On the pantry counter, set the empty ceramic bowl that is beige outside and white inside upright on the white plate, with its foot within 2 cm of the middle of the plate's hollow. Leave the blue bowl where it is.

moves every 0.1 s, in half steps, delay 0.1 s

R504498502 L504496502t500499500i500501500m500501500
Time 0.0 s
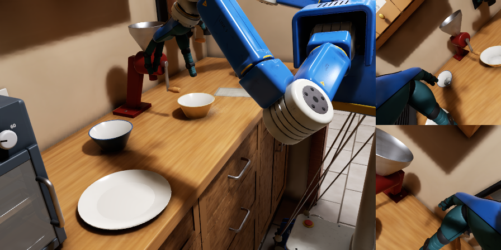C526 R495553570500600500414500551096t515488623i521606624m504606625e579531608 L484558447500600500586500449096t515512623i521394624m504394625e545565388

R507498503 L513502515498504499500t500489501i500512501m500512500
R515498507 L527510537493512497500t500488501i500514501
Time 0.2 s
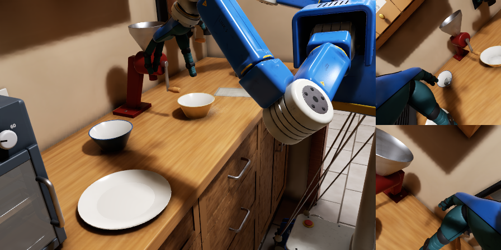C526 R495553570500600500414500551096t515488623i521606624m504606625e579531608 L484558447500600500586500449096t515511623i521396625m504395625e545565388

R521496512 L543518566487520494500t500486501i500513500m500512500
R524496515 L552524589485526493500t500487500i500512500m500512500
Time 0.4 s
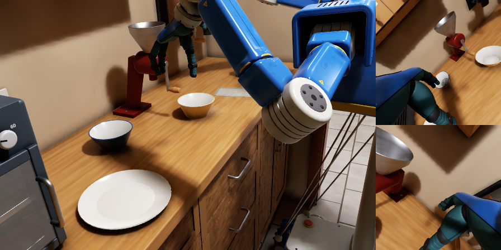C526 R497553570500600500414500551096t515488623i521606624m504606625e580531609 L487560451502600497583497445080t515501624i521407625m504405625e544564388

R526496516 L551530605484530491500t500488500i500512500m500512500
R526498514 L547532609483532490500t500488500i500512500m500512500
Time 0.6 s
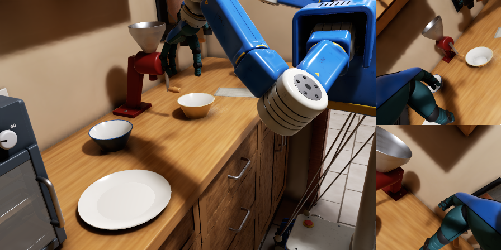C526 R499553572500600500414500551096t515488623i521606624m504606625e582531610 L492563461504600491577491437065t515493625i521415625m504412625e542560389

R523498513 L535528591486526492500t500489500i500511500m500512500
R518498508 L524520564492518494500t500490500i500505500m500510500
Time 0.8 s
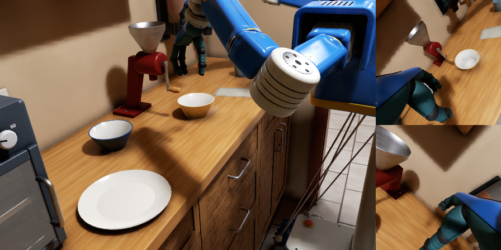C526 R501553573500600500414500551096t515488623i521606624m504606625e583531612 L496567471506598483569484430050t515486625i521422625m504419625e539551391

R515496505 L515514544495514496500t500498500i500504500m500505500e496424514
R513496501 L510510535497512497500t500497500m500503500e494436517
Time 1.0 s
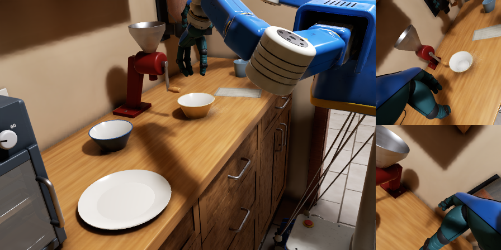C526 R503553574500600500414500551096t515488623i521606624m504606625e585532613 L498569477507598480565480427039t515480625i521426625m504426625e537541393

R512496503 L509510533497510497500i500503500e486456522
R510498507 L508510535497508497500t500489498i500508499m500504499e466500526
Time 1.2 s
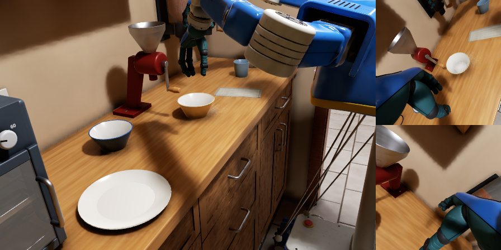C526 R504553574500600500414500551096t515488623i521606624m504606625e585532614 L499570480508597478562478424038t515480625i521428625m504427625e536534394

R515498511 L510516551494512495500t500499500i501500500m500501500e428556546
R523498513 L514528581490522493500i500498500m500499500
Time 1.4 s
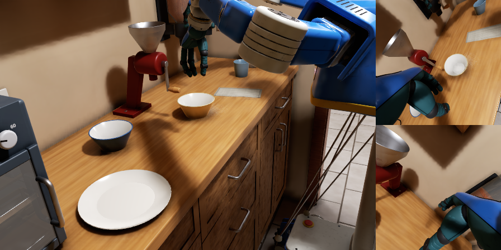C526 R504553575500600500414500551096t515488623i521606624m504606625e586532614 L500572484508597477559476423029t515475624i521432625m504429625e534533397

R526498514 L514538605484530493500
R528500520 L510540617482532492500m500499500
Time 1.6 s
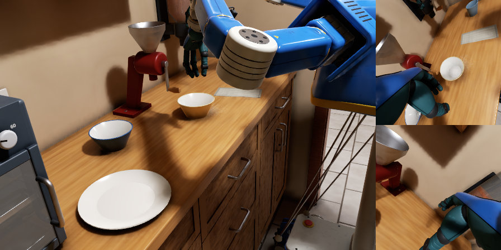C526 R507553576500600500414500551096t515488623i521606624m504606625e588532616 L501575492509596472551472419034t515477624i521429625m504428625e523542404

R532498521 L508540618482532492500
R534496518 L506542617484532493500
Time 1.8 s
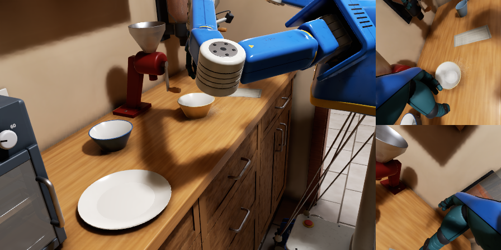C526 R509553578500600500414500551096t515488623i521606624m504606625e590532618 L501580504508593464541464416035t515478625i521428625m504428625e512550419

R533496515 L503542614484530491500
R531496514 L498542611484530491500
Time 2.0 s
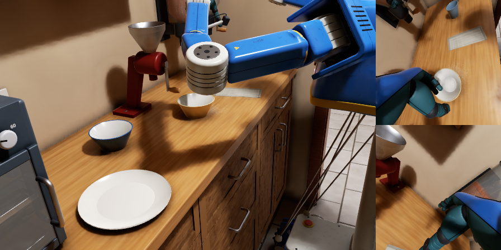C526 R512553580500600500414500551096t515488623i521606624m504606625e592533620 L501584516507590458530458415035t515478625i521428625m504428625e506554433

R527496512 L491544610484532491500
R525496512 L487544611484532491500
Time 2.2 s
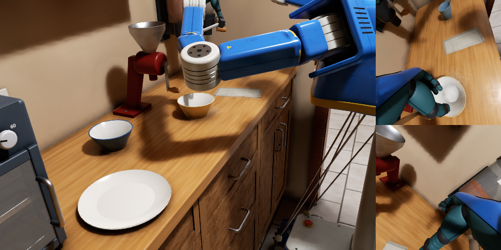C526 R515553581500600500414500551096t515488623i521606624m504606625e595533621 L501589527505587451519451415035t515478625i521428625m504428625e503557447

R523498513 L487540600485528493500
R521498512 L488530578489522495500
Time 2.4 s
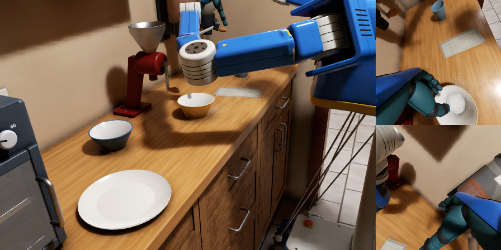C526 R517553583500600500414500551096t515488623i521606624m504606625e597533623 L499593538503584446508446417035t515478625i521428625m504428625e502558461

R517498506 L493518549493516497500
R511496501 L497506521
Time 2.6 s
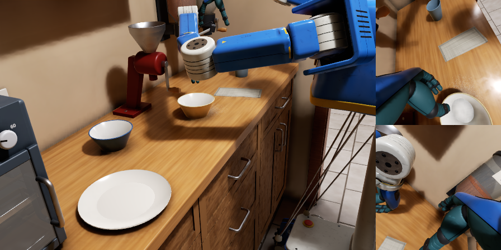C526 R519553584500600500414500551096t515488623i521606624m504606625e599533624 L498596544501582442502442418035t515478625i521428625m504428625e503559472

hold
hold
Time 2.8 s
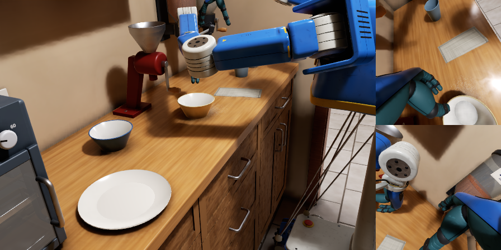C526 R520553585500600500414500551096t515488623i521606624m504606625e600533624 L498597547499581441499441419035t515478625i521428625m504428625e504558476

L500498496
hold
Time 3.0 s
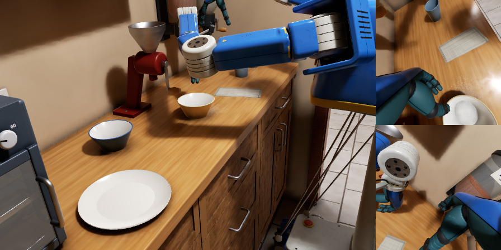C526 R520553584500600500414500551096t515488623i521606624m504606625e600533624 L497597547499581441499441419035t515478625i521428625m504428625e504558476

hold
R503494497 L503496499
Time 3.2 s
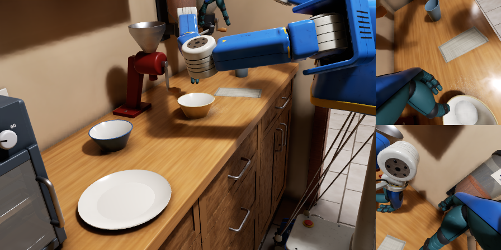C526 R520553584500600500414500551096t515488623i521606624m504606625e600533624 L497597547499581442499442419035t515478625i521428625m504428625e504559476

hold
hold
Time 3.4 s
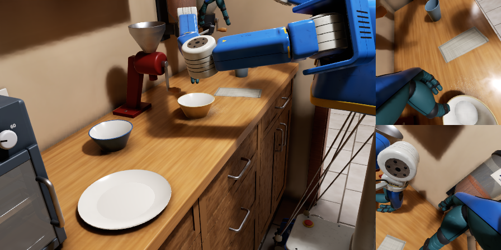C526 R520553584500600500414500551096t515488623i521606624m504606625e600533624 L497597547499581442499442419035t515478625i521428625m504428625e504559476

L502496496
hold
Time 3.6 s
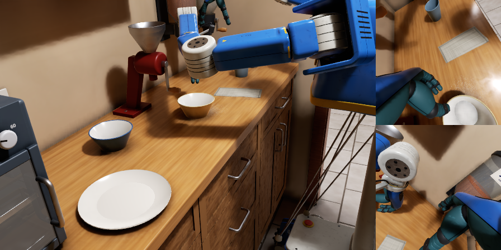C526 R520552584500600500414500551096t515488623i521606624m504606625e600533624 L497597547499581442499442419035t515478625i521428625m504428625e504559476

L502500496t500497500i500503500m500504500
L500524485t500492499i500504500m500502500
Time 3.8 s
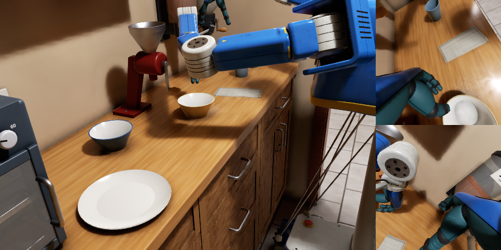C526 R520553584500600500414500551096t515488623i521606624m504606625e600533624 L497597547499581442499442419035t515478625i521428625m504428625e504558475

L498554471t500497500i500503500m500503500
L498570462t501491498i500505499m500503499
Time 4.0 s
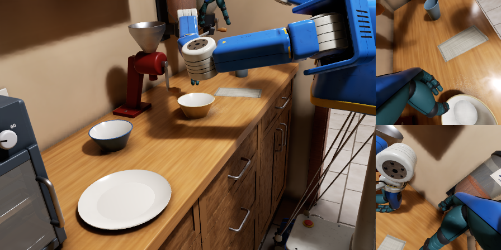C526 R520553584500600500414500551096t515488623i521606624m504606625e600533624 L497600545499581442499442419028t515474624i521431625m504430625e504559474

L500564462503500499500t500502500i500500501m500501500
L499550469i500499500
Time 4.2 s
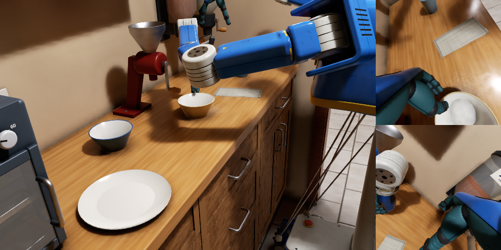C526 R520553584500600500414500551096t515488623i521606624m504606625e600533624 L497608541499581442499442419023t516471624i521434625m504432625e504564470

L501534478
L502518490
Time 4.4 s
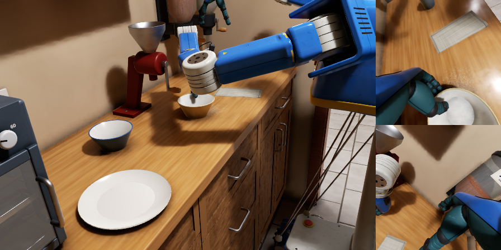C526 R520553584500600500414500551096t515488623i521606624m504606625e600533624 L497613538500582442499442418027t515474624i521432625m504432625e504567466

hold
L503498499
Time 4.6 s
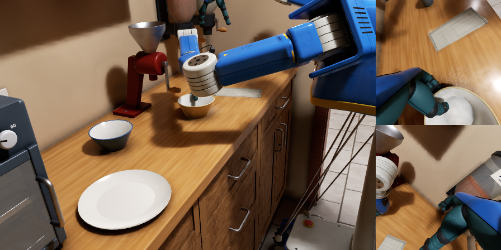C526 R520552584500600500414500551096t515488623i521606624m504606625e600533624 L497614538500582442499442418028t515475624i521432625m504432625e504568465

hold
hold
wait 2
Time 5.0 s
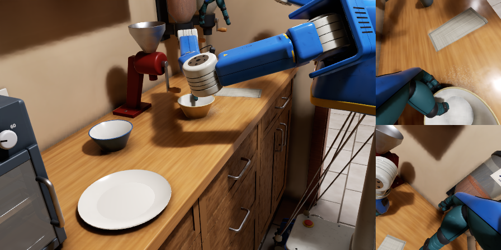C526 R520553584500600500414500551096t515488623i521606624m504606625e600533624 L497615538500582442499442418028t515475624i521432625m504432625e504568465

L503496499
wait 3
Lt500496500i500504500m500505500
hold
Lt500496500i500504500m500505500
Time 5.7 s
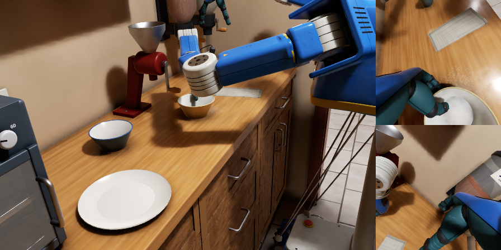C526 R520553584500600500414500551096t515488623i521606624m504606625e600533624 L497614538500582442499442418028t515475624i521432625m504432625e504568465

Lt500497500i500504500m500505500
Lt500497500i500504500m500505500
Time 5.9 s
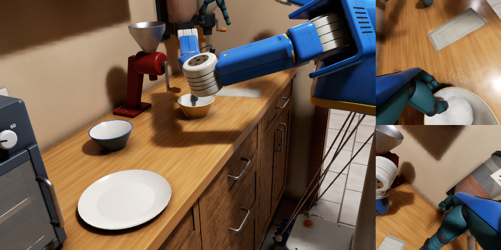C526 R520553584500600500414500551096t515488623i521606624m504606625e600533624 L497614538500582442499442418021t515472624i521435625m504436625e504568465

Lt500497500i500504500m500505500
Lt500497500i500504500m500505500
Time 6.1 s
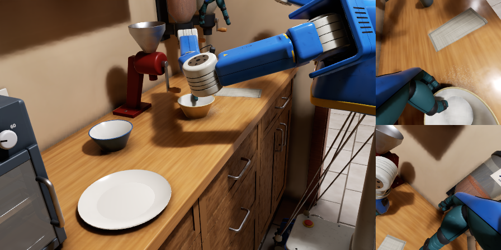C526 R520553584500600500414500551096t515488623i521606624m504606625e600533624 L497614538500582442499442418016t515470624i521438625m504440625e504568465

Lt500497500i500504500m500505500
Lt500496500i500504500m500505500
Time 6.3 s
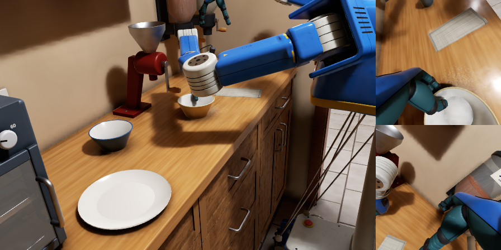C526 R520553584500600500414500551096t515488623i521606624m504606625e600533624 L497614538500582442499442418011t515468624i521440625m504443625e504568465

Lt500502500i500505500m500500499
Li500505500m500499499
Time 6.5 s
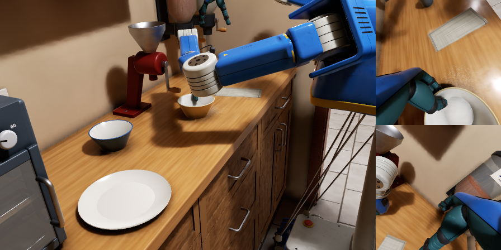C526 R520553584500600500414500551096t515488623i521606624m504606625e600533624 L497614538500582442499442418007t516466624i521443625m504445626e504568465

Lt500501500i500502500m500501500
Lt500490497i500505497m500504499
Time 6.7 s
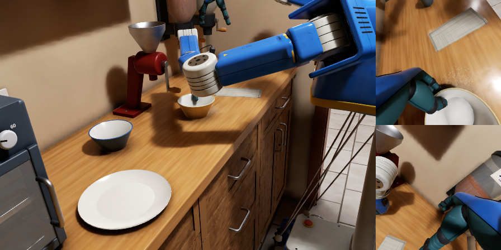C526 R520553584500600500414500551096t515488623i521606624m504606625e600533624 L497615538500582442499442418007t515467624i521445626m504445625e504568465

Lt502476492i499513494m500509497
Lt504466484i498521489m501512494
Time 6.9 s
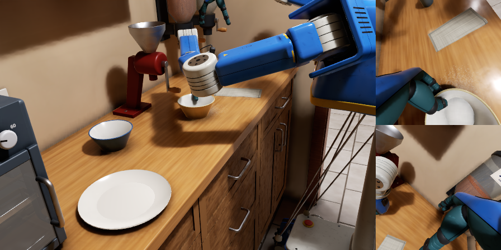C526 R520553584500600500414500551096t515488623i521606624m504606625e600533624 L497615538500582442499442418004t516465624i521446625m504446625e504568465

Lt505465481i498524487m501512493
Li498524486m500513493
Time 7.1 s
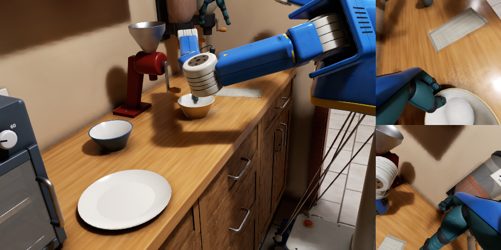C526 R520553584500600500414500551096t515488623i521606624m504606625e600533624 L497615538500582442499442418000t516461623i521447625m505448624e504568465

Lt504465481
Lt504465480i498523487
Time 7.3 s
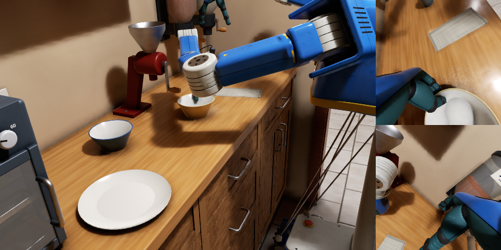C526 R520553584500600500414500551096t515488623i521606624m504606625e600533624 L497615538500582443499443418000t516461623i521448624m508448624e504568465

hold
hold
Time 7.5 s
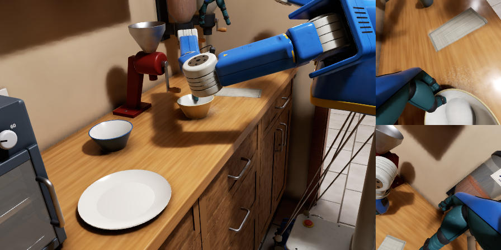C526 R520553584500600500414500551096t515488623i521606624m504606625e600533624 L497615538500582443499443418000t516461623i521449624m509448624e504568465

L517490486
L535484472t505465480m496514492
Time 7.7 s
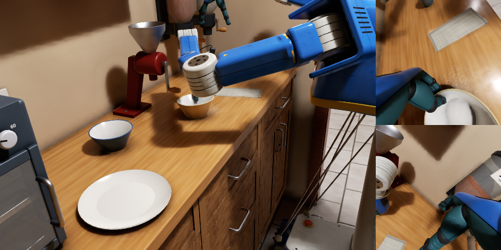C526 R520553584500600500414500551096t515488623i521606624m504606625e600533624 L497615538500582443499443418000t516461623i521448624m509448625e504568465

L551476455
L561468440
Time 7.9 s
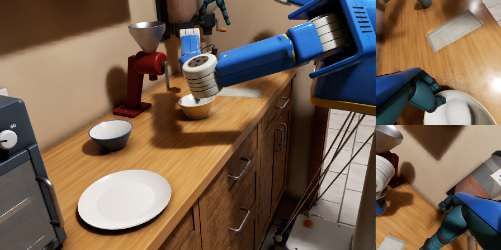C526 R520553584500600500414500551096t515488623i521606624m504606625e600533624 L500614535500582443499443418000t516461623i521449624m508448625e504568462

L563464421e500488432
L556464407e503480416
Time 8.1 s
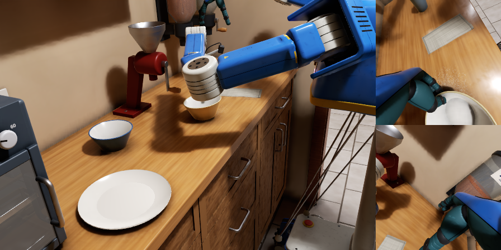C526 R520553584500600500414500551096t515488623i521606624m504606625e600533624 L506611530499582443499443418000t516461623i521449624m507448625e504568456

L541468396
L526470391i498521488
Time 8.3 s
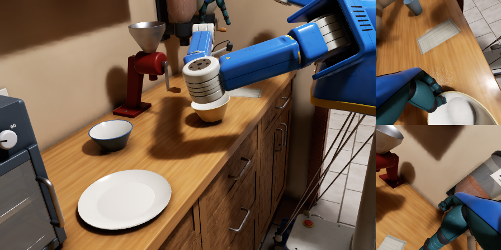C526 R520553584500600500414500551096t515488623i521606624m504606625e600533624 L511608520499582443499443418000t516462623i521449624m506448624e504566447

L508474387
L493478385
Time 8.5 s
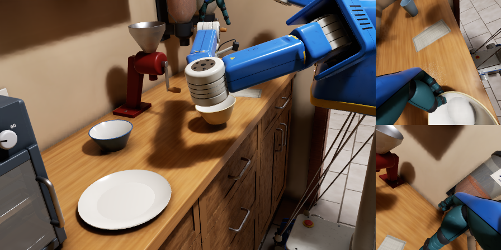C526 R520553584500600500414500551096t515488623i521606624m504606625e600533624 L514605509499582443499443418000t516462623i521449624m506448624e506564436

L480482385
L468484387
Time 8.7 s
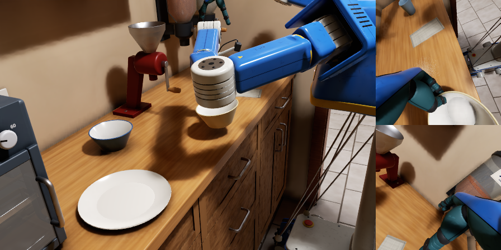C526 R520553584500600500414500551096t515488623i521606624m504606625e600533624 L514603497499582443499443418000t516462623i521449624m506448624e510559424

L459486393496500500500
L451490394
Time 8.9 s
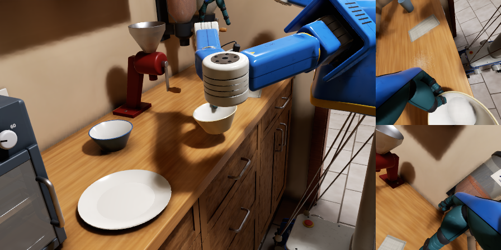C526 R520552584500600500414500551096t515488623i521606624m504606625e600533624 L511602486499582443499443418000t516462623i521449624m506448624e517554412

L445492398
L441492403
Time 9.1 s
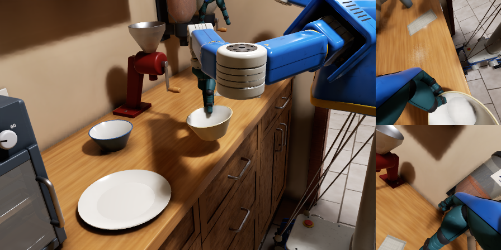C526 R520552584500600500414500551096t515488623i521606624m504606625e600533624 L505601475499582442499442418000t516462623i521449624m506448624e523547404

L436494405
L434496408
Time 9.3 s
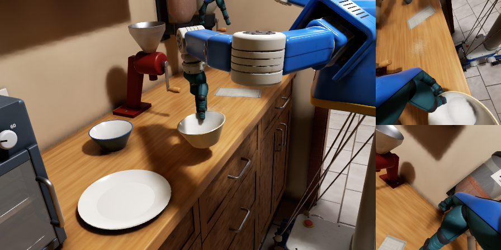C526 R520552584500600500414500551096t515488623i521606624m504606625e600533624 L499601464500582442499442418000t516462623i521449624m506448624e530539398

L429498410
L426500411
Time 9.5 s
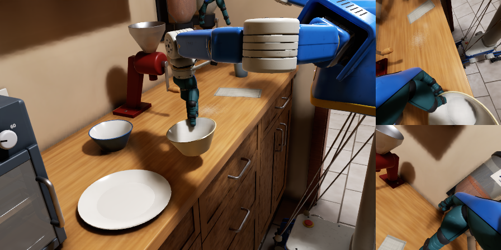C526 R520552584500600500414500551096t515488623i521606624m504606625e600533624 L492601455500582442499442418000t516462623i521449624m506448624e534534396

L424502415497500501500
L424502417
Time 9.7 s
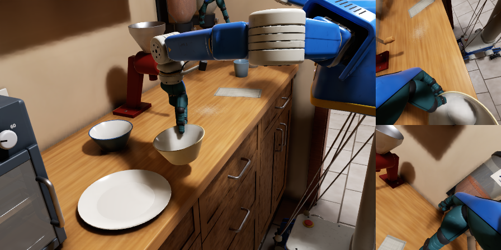C526 R520552584500600500414500551096t515488623i521606624m504606625e600533624 L486601448500582442499442418000t516462623i521449624m506448624e536532395

L420502420
L418504425
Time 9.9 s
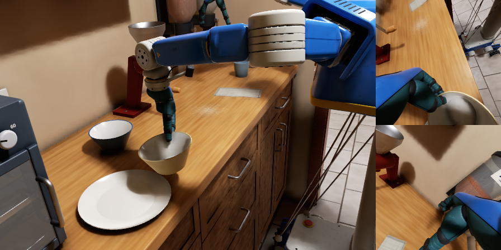C526 R520553584500600500414500551096t515488623i521606624m504606625e600533624 L476602437500581442499442419000t516462623i521449624m506448624e535533395

L420504435e465544519
L426506444e462544525
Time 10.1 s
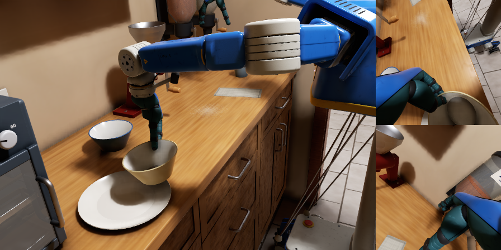C526 R520552584500600500414500551096t515488623i521606624m504606625e600533624 L467602429500582442499442418000t516462623i521449624m506448624e533537396

L439504461t506464479i498520489m499515491
L454504475
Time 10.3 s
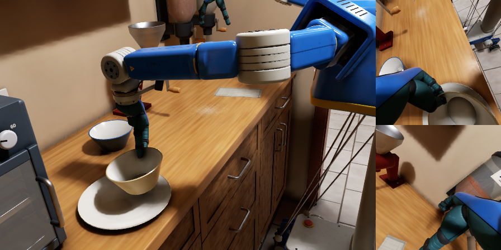C526 R520552583500600500414500551096t515488623i521606624m504606625e600533624 L461603423500582442499442418000t516462623i521449624m506448624e530541398

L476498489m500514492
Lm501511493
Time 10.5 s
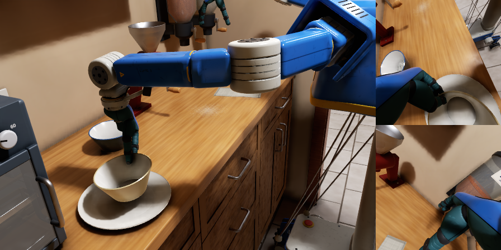C526 R519553584500600500414500551096t515488623i521606624m504606625e600533624 L453605419500581442499442419000t516462623i521449624m504449624e527545401

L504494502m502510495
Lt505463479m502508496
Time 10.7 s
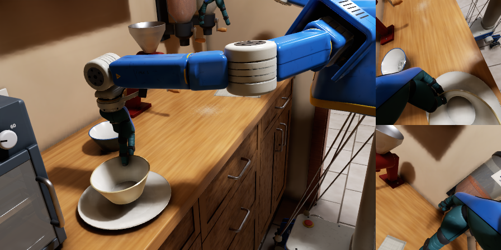C526 R519553584500600500414500551096t515488623i521606624m504606625e600533624 L452605418500581442499442419000t517462623i522449624m502451623e526546401

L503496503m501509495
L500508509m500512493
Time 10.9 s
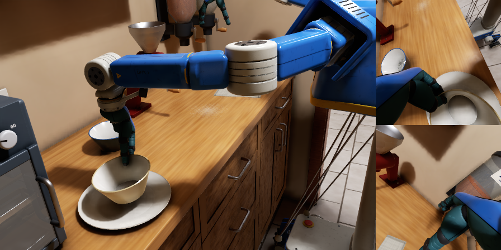C526 R520552584500600500414500551096t515488623i521606624m504606625e600533624 L452605418500581442499442419000t518462623i522449624m505450624e526546401

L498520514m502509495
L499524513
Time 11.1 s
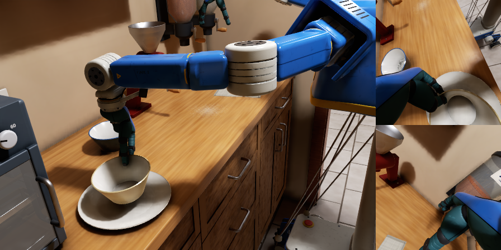C526 R520552584500600500414500551096t515488623i521606624m504606625e600533624 L452606419499581442499442419000t517462623i522449624m502451623e526546402

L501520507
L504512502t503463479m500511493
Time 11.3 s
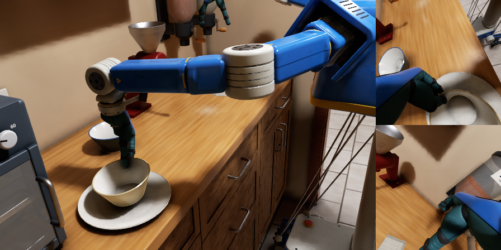C526 R520553584500600500414500551096t515488623i521606624m504606625e600533624 L451609420499581442499442419000t518462623i522449624m505450624e525548402

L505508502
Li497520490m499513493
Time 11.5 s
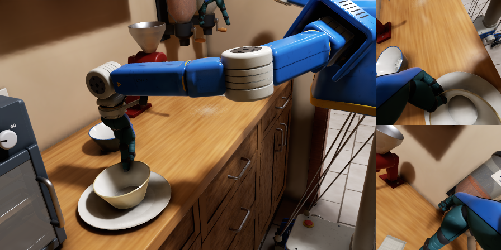C526 R520553584500600500414500551096t515488623i521606624m504606625e600533624 L451611421500581442499442419000t518462623i522449624m506450624e525549402

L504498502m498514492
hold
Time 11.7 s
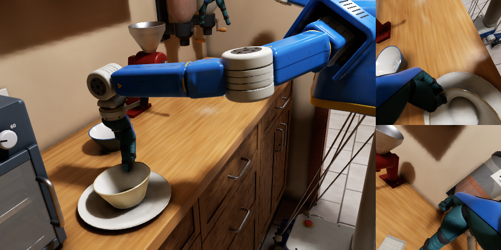C526 R520552584500600500414500551096t515488623i521606624m504606625e600533624 L451612421499581441499441419000t518461623i522448624m507449624e525549402

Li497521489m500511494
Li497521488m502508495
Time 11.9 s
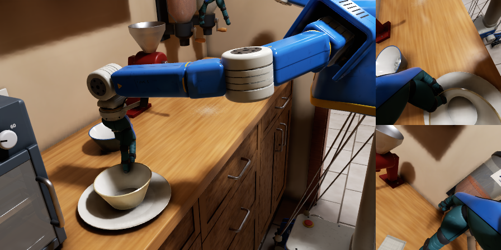C526 R520553584500600500414500551096t515488623i521606624m504606625e600533624 L451612421499581441499441419000t517461623i522448625m503451624e524549403

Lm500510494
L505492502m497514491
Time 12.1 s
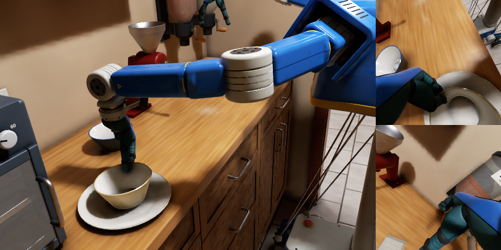C526 R520553584500600500414500551096t515488623i521606624m504606625e600533624 L451612421499581442499442419000t518461623i522448624m508450624e524549403

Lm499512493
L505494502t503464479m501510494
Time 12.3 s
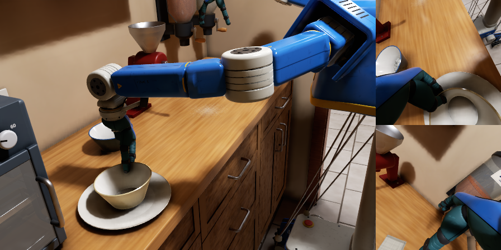C526 R520552584500600500414500551096t515488623i521606624m504606625e600533624 L451612421499581442499442419000t517461623i521448624m504450624e525549402

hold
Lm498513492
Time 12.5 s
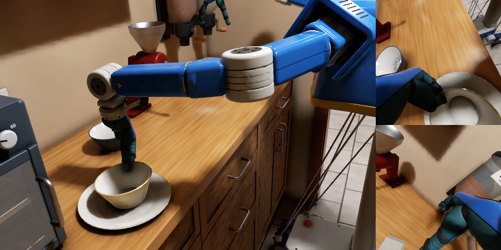C526 R520553584500600500414500551096t515488623i521606624m504606625e600533624 L452611421499581442499442419000t518461623i521448624m507450624e525549402

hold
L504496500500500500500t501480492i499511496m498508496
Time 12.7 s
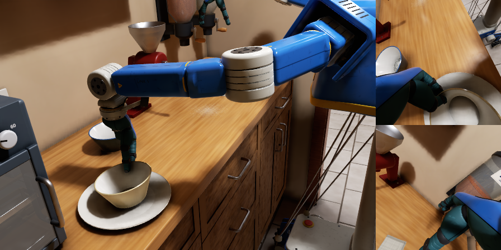C526 R520553584500600500414500551096t515488623i521606624m504606625e600533624 L452611421499581442499442419000t518461623i522448624m508449624e525549402

Lt501500500i500501500m501500500
Lt500502500i500498500m502498500
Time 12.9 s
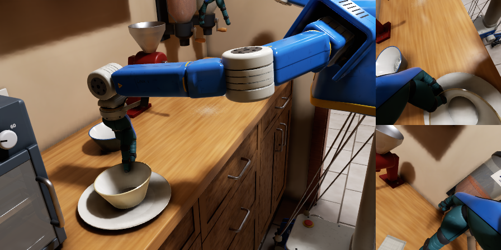C526 R520553584500600500414500551096t515488623i521606624m504606625e600533624 L452612421499581442499442419000t517462623i522448624m507449624e525549402

Lt500503499i500496499m502495500
Lt499509500i500489500m501488501
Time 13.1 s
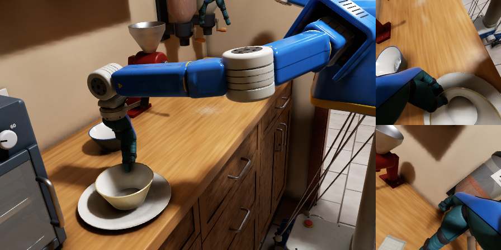C526 R520553584500600500414500551096t515488623i521606624m504606625e600533624 L452611421499581442499442419001t518464624i522447625m508449624e525549402

L502496501t498511500i500486500m499487501
Lt498507501i500490501m498489501
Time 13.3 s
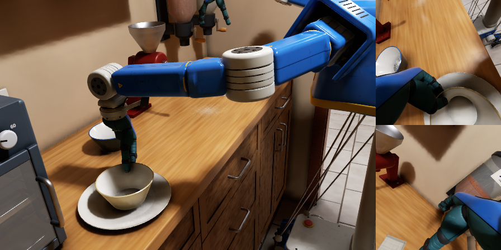C526 R520553584500600500414500551096t515488623i521606624m504606625e600533624 L452611421499581442499442419008t518467623i522442624m509444624e525549402

Li499496501
Lm497498500
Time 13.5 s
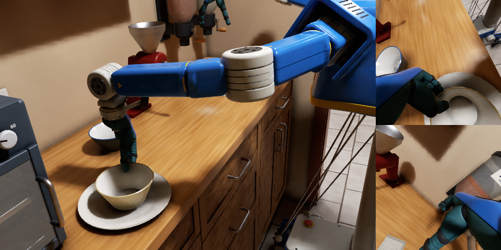C526 R520553584500600500414500551096t515488623i521606624m504606625e600533624 L452611421500581442499442419024t517473624i522433625m507435625e525549402

L504496502t499500500
L504484506
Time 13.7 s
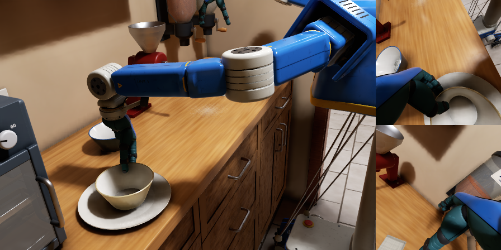C526 R520553584500600500414500551096t515488623i521606624m504606625e600533624 L452611421500581442499442419026t516474624i522433625m507433625e525549402

L503466517
L503442528
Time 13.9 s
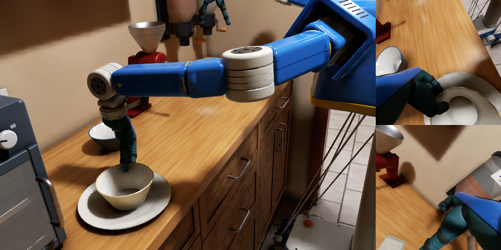C526 R520553584500600500414500551096t515488623i521606624m504606625e600533624 L452611421500581442499442419026t515474624i521433626m505433625e525549402

L504422535
L504408535
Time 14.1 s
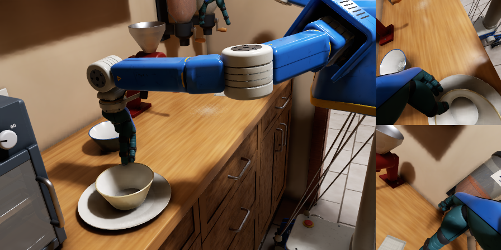C526 R520553584500600500414500551096t515488623i521606624m504606625e600533624 L452606424499581442499442419026t515474624i521433626m505433625e524547403

L505404528
L503410517
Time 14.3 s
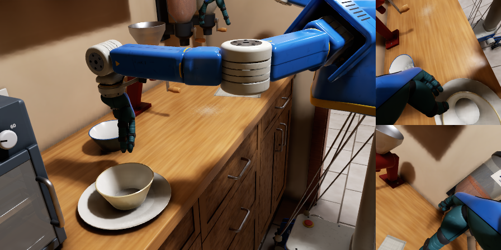C526 R520553584500600500414500551096t515488623i521606624m504606625e600533624 L452597427499581442499442419025t515474624i521433626m504433625e523545404

L503418503
L503442497
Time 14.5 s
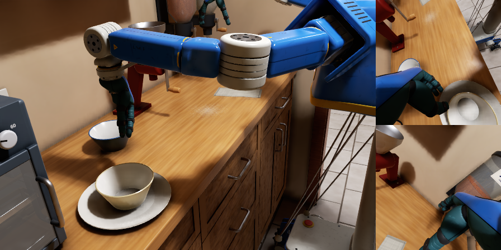C526 R520553584500600500414500551096t515488623i521606624m504606625e600533624 L452588429499581442499442419026t515474624i521433626m504433625e522543405

L503470497
hold
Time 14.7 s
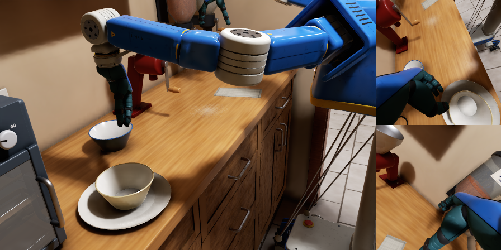C526 R520553584500600500414500551096t515488623i521606624m504606625e600533624 L452582429499581442499442419026t515474624i521433626m504433625e522541406

hold
hold
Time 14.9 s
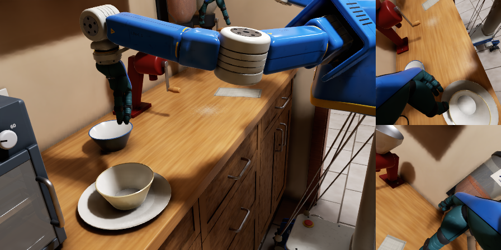C526 R520552584500600500414500551096t515488623i521606624m504606625e600533624 L452580429500581442499442419026t515474624i521433626m504433625e522541406

hold
hold
L504498502
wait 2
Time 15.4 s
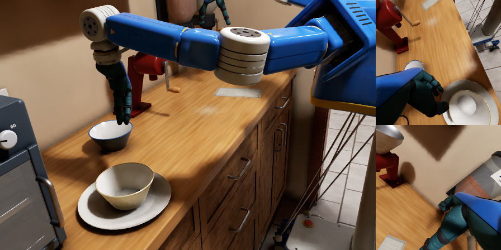C526 R520552584500600500414500551096t515488623i521606624m504606625e600533624 L452581429500581442499442419026t515474624i521433626m504433625e522541406

L502496501
hold
hold
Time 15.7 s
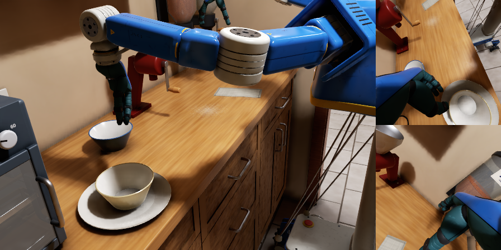C526 R520553584500600500414500551096t515488623i521606624m504606625e600533624 L452581429500581442499442419026t515474624i521433626m504433625e522541406

hold
hold
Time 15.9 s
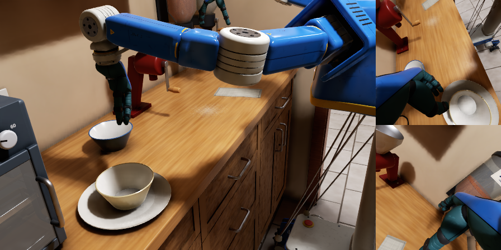C526 R520553584500600500414500551096t515488623i521606624m504606625e600533624 L452581429500581442499442419026t515474624i521433626m504433625e522541406

hold
hold
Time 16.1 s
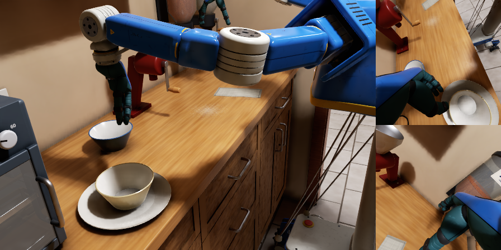C526 R520553584500600500414500551096t515488623i521606624m504606625e600533624 L452581429500581442499442419026t515474624i521433626m504433625e522541406

hold
hold
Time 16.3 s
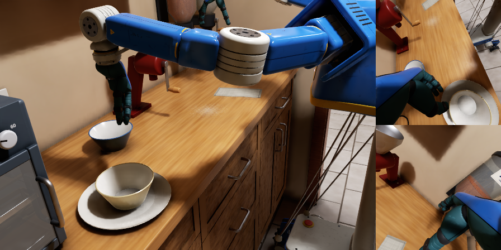C526 R520553584500600500414500551096t515488623i521606624m504606625e600533624 L452581429500581442499442419026t515474624i521433626m504433625e522541406

done
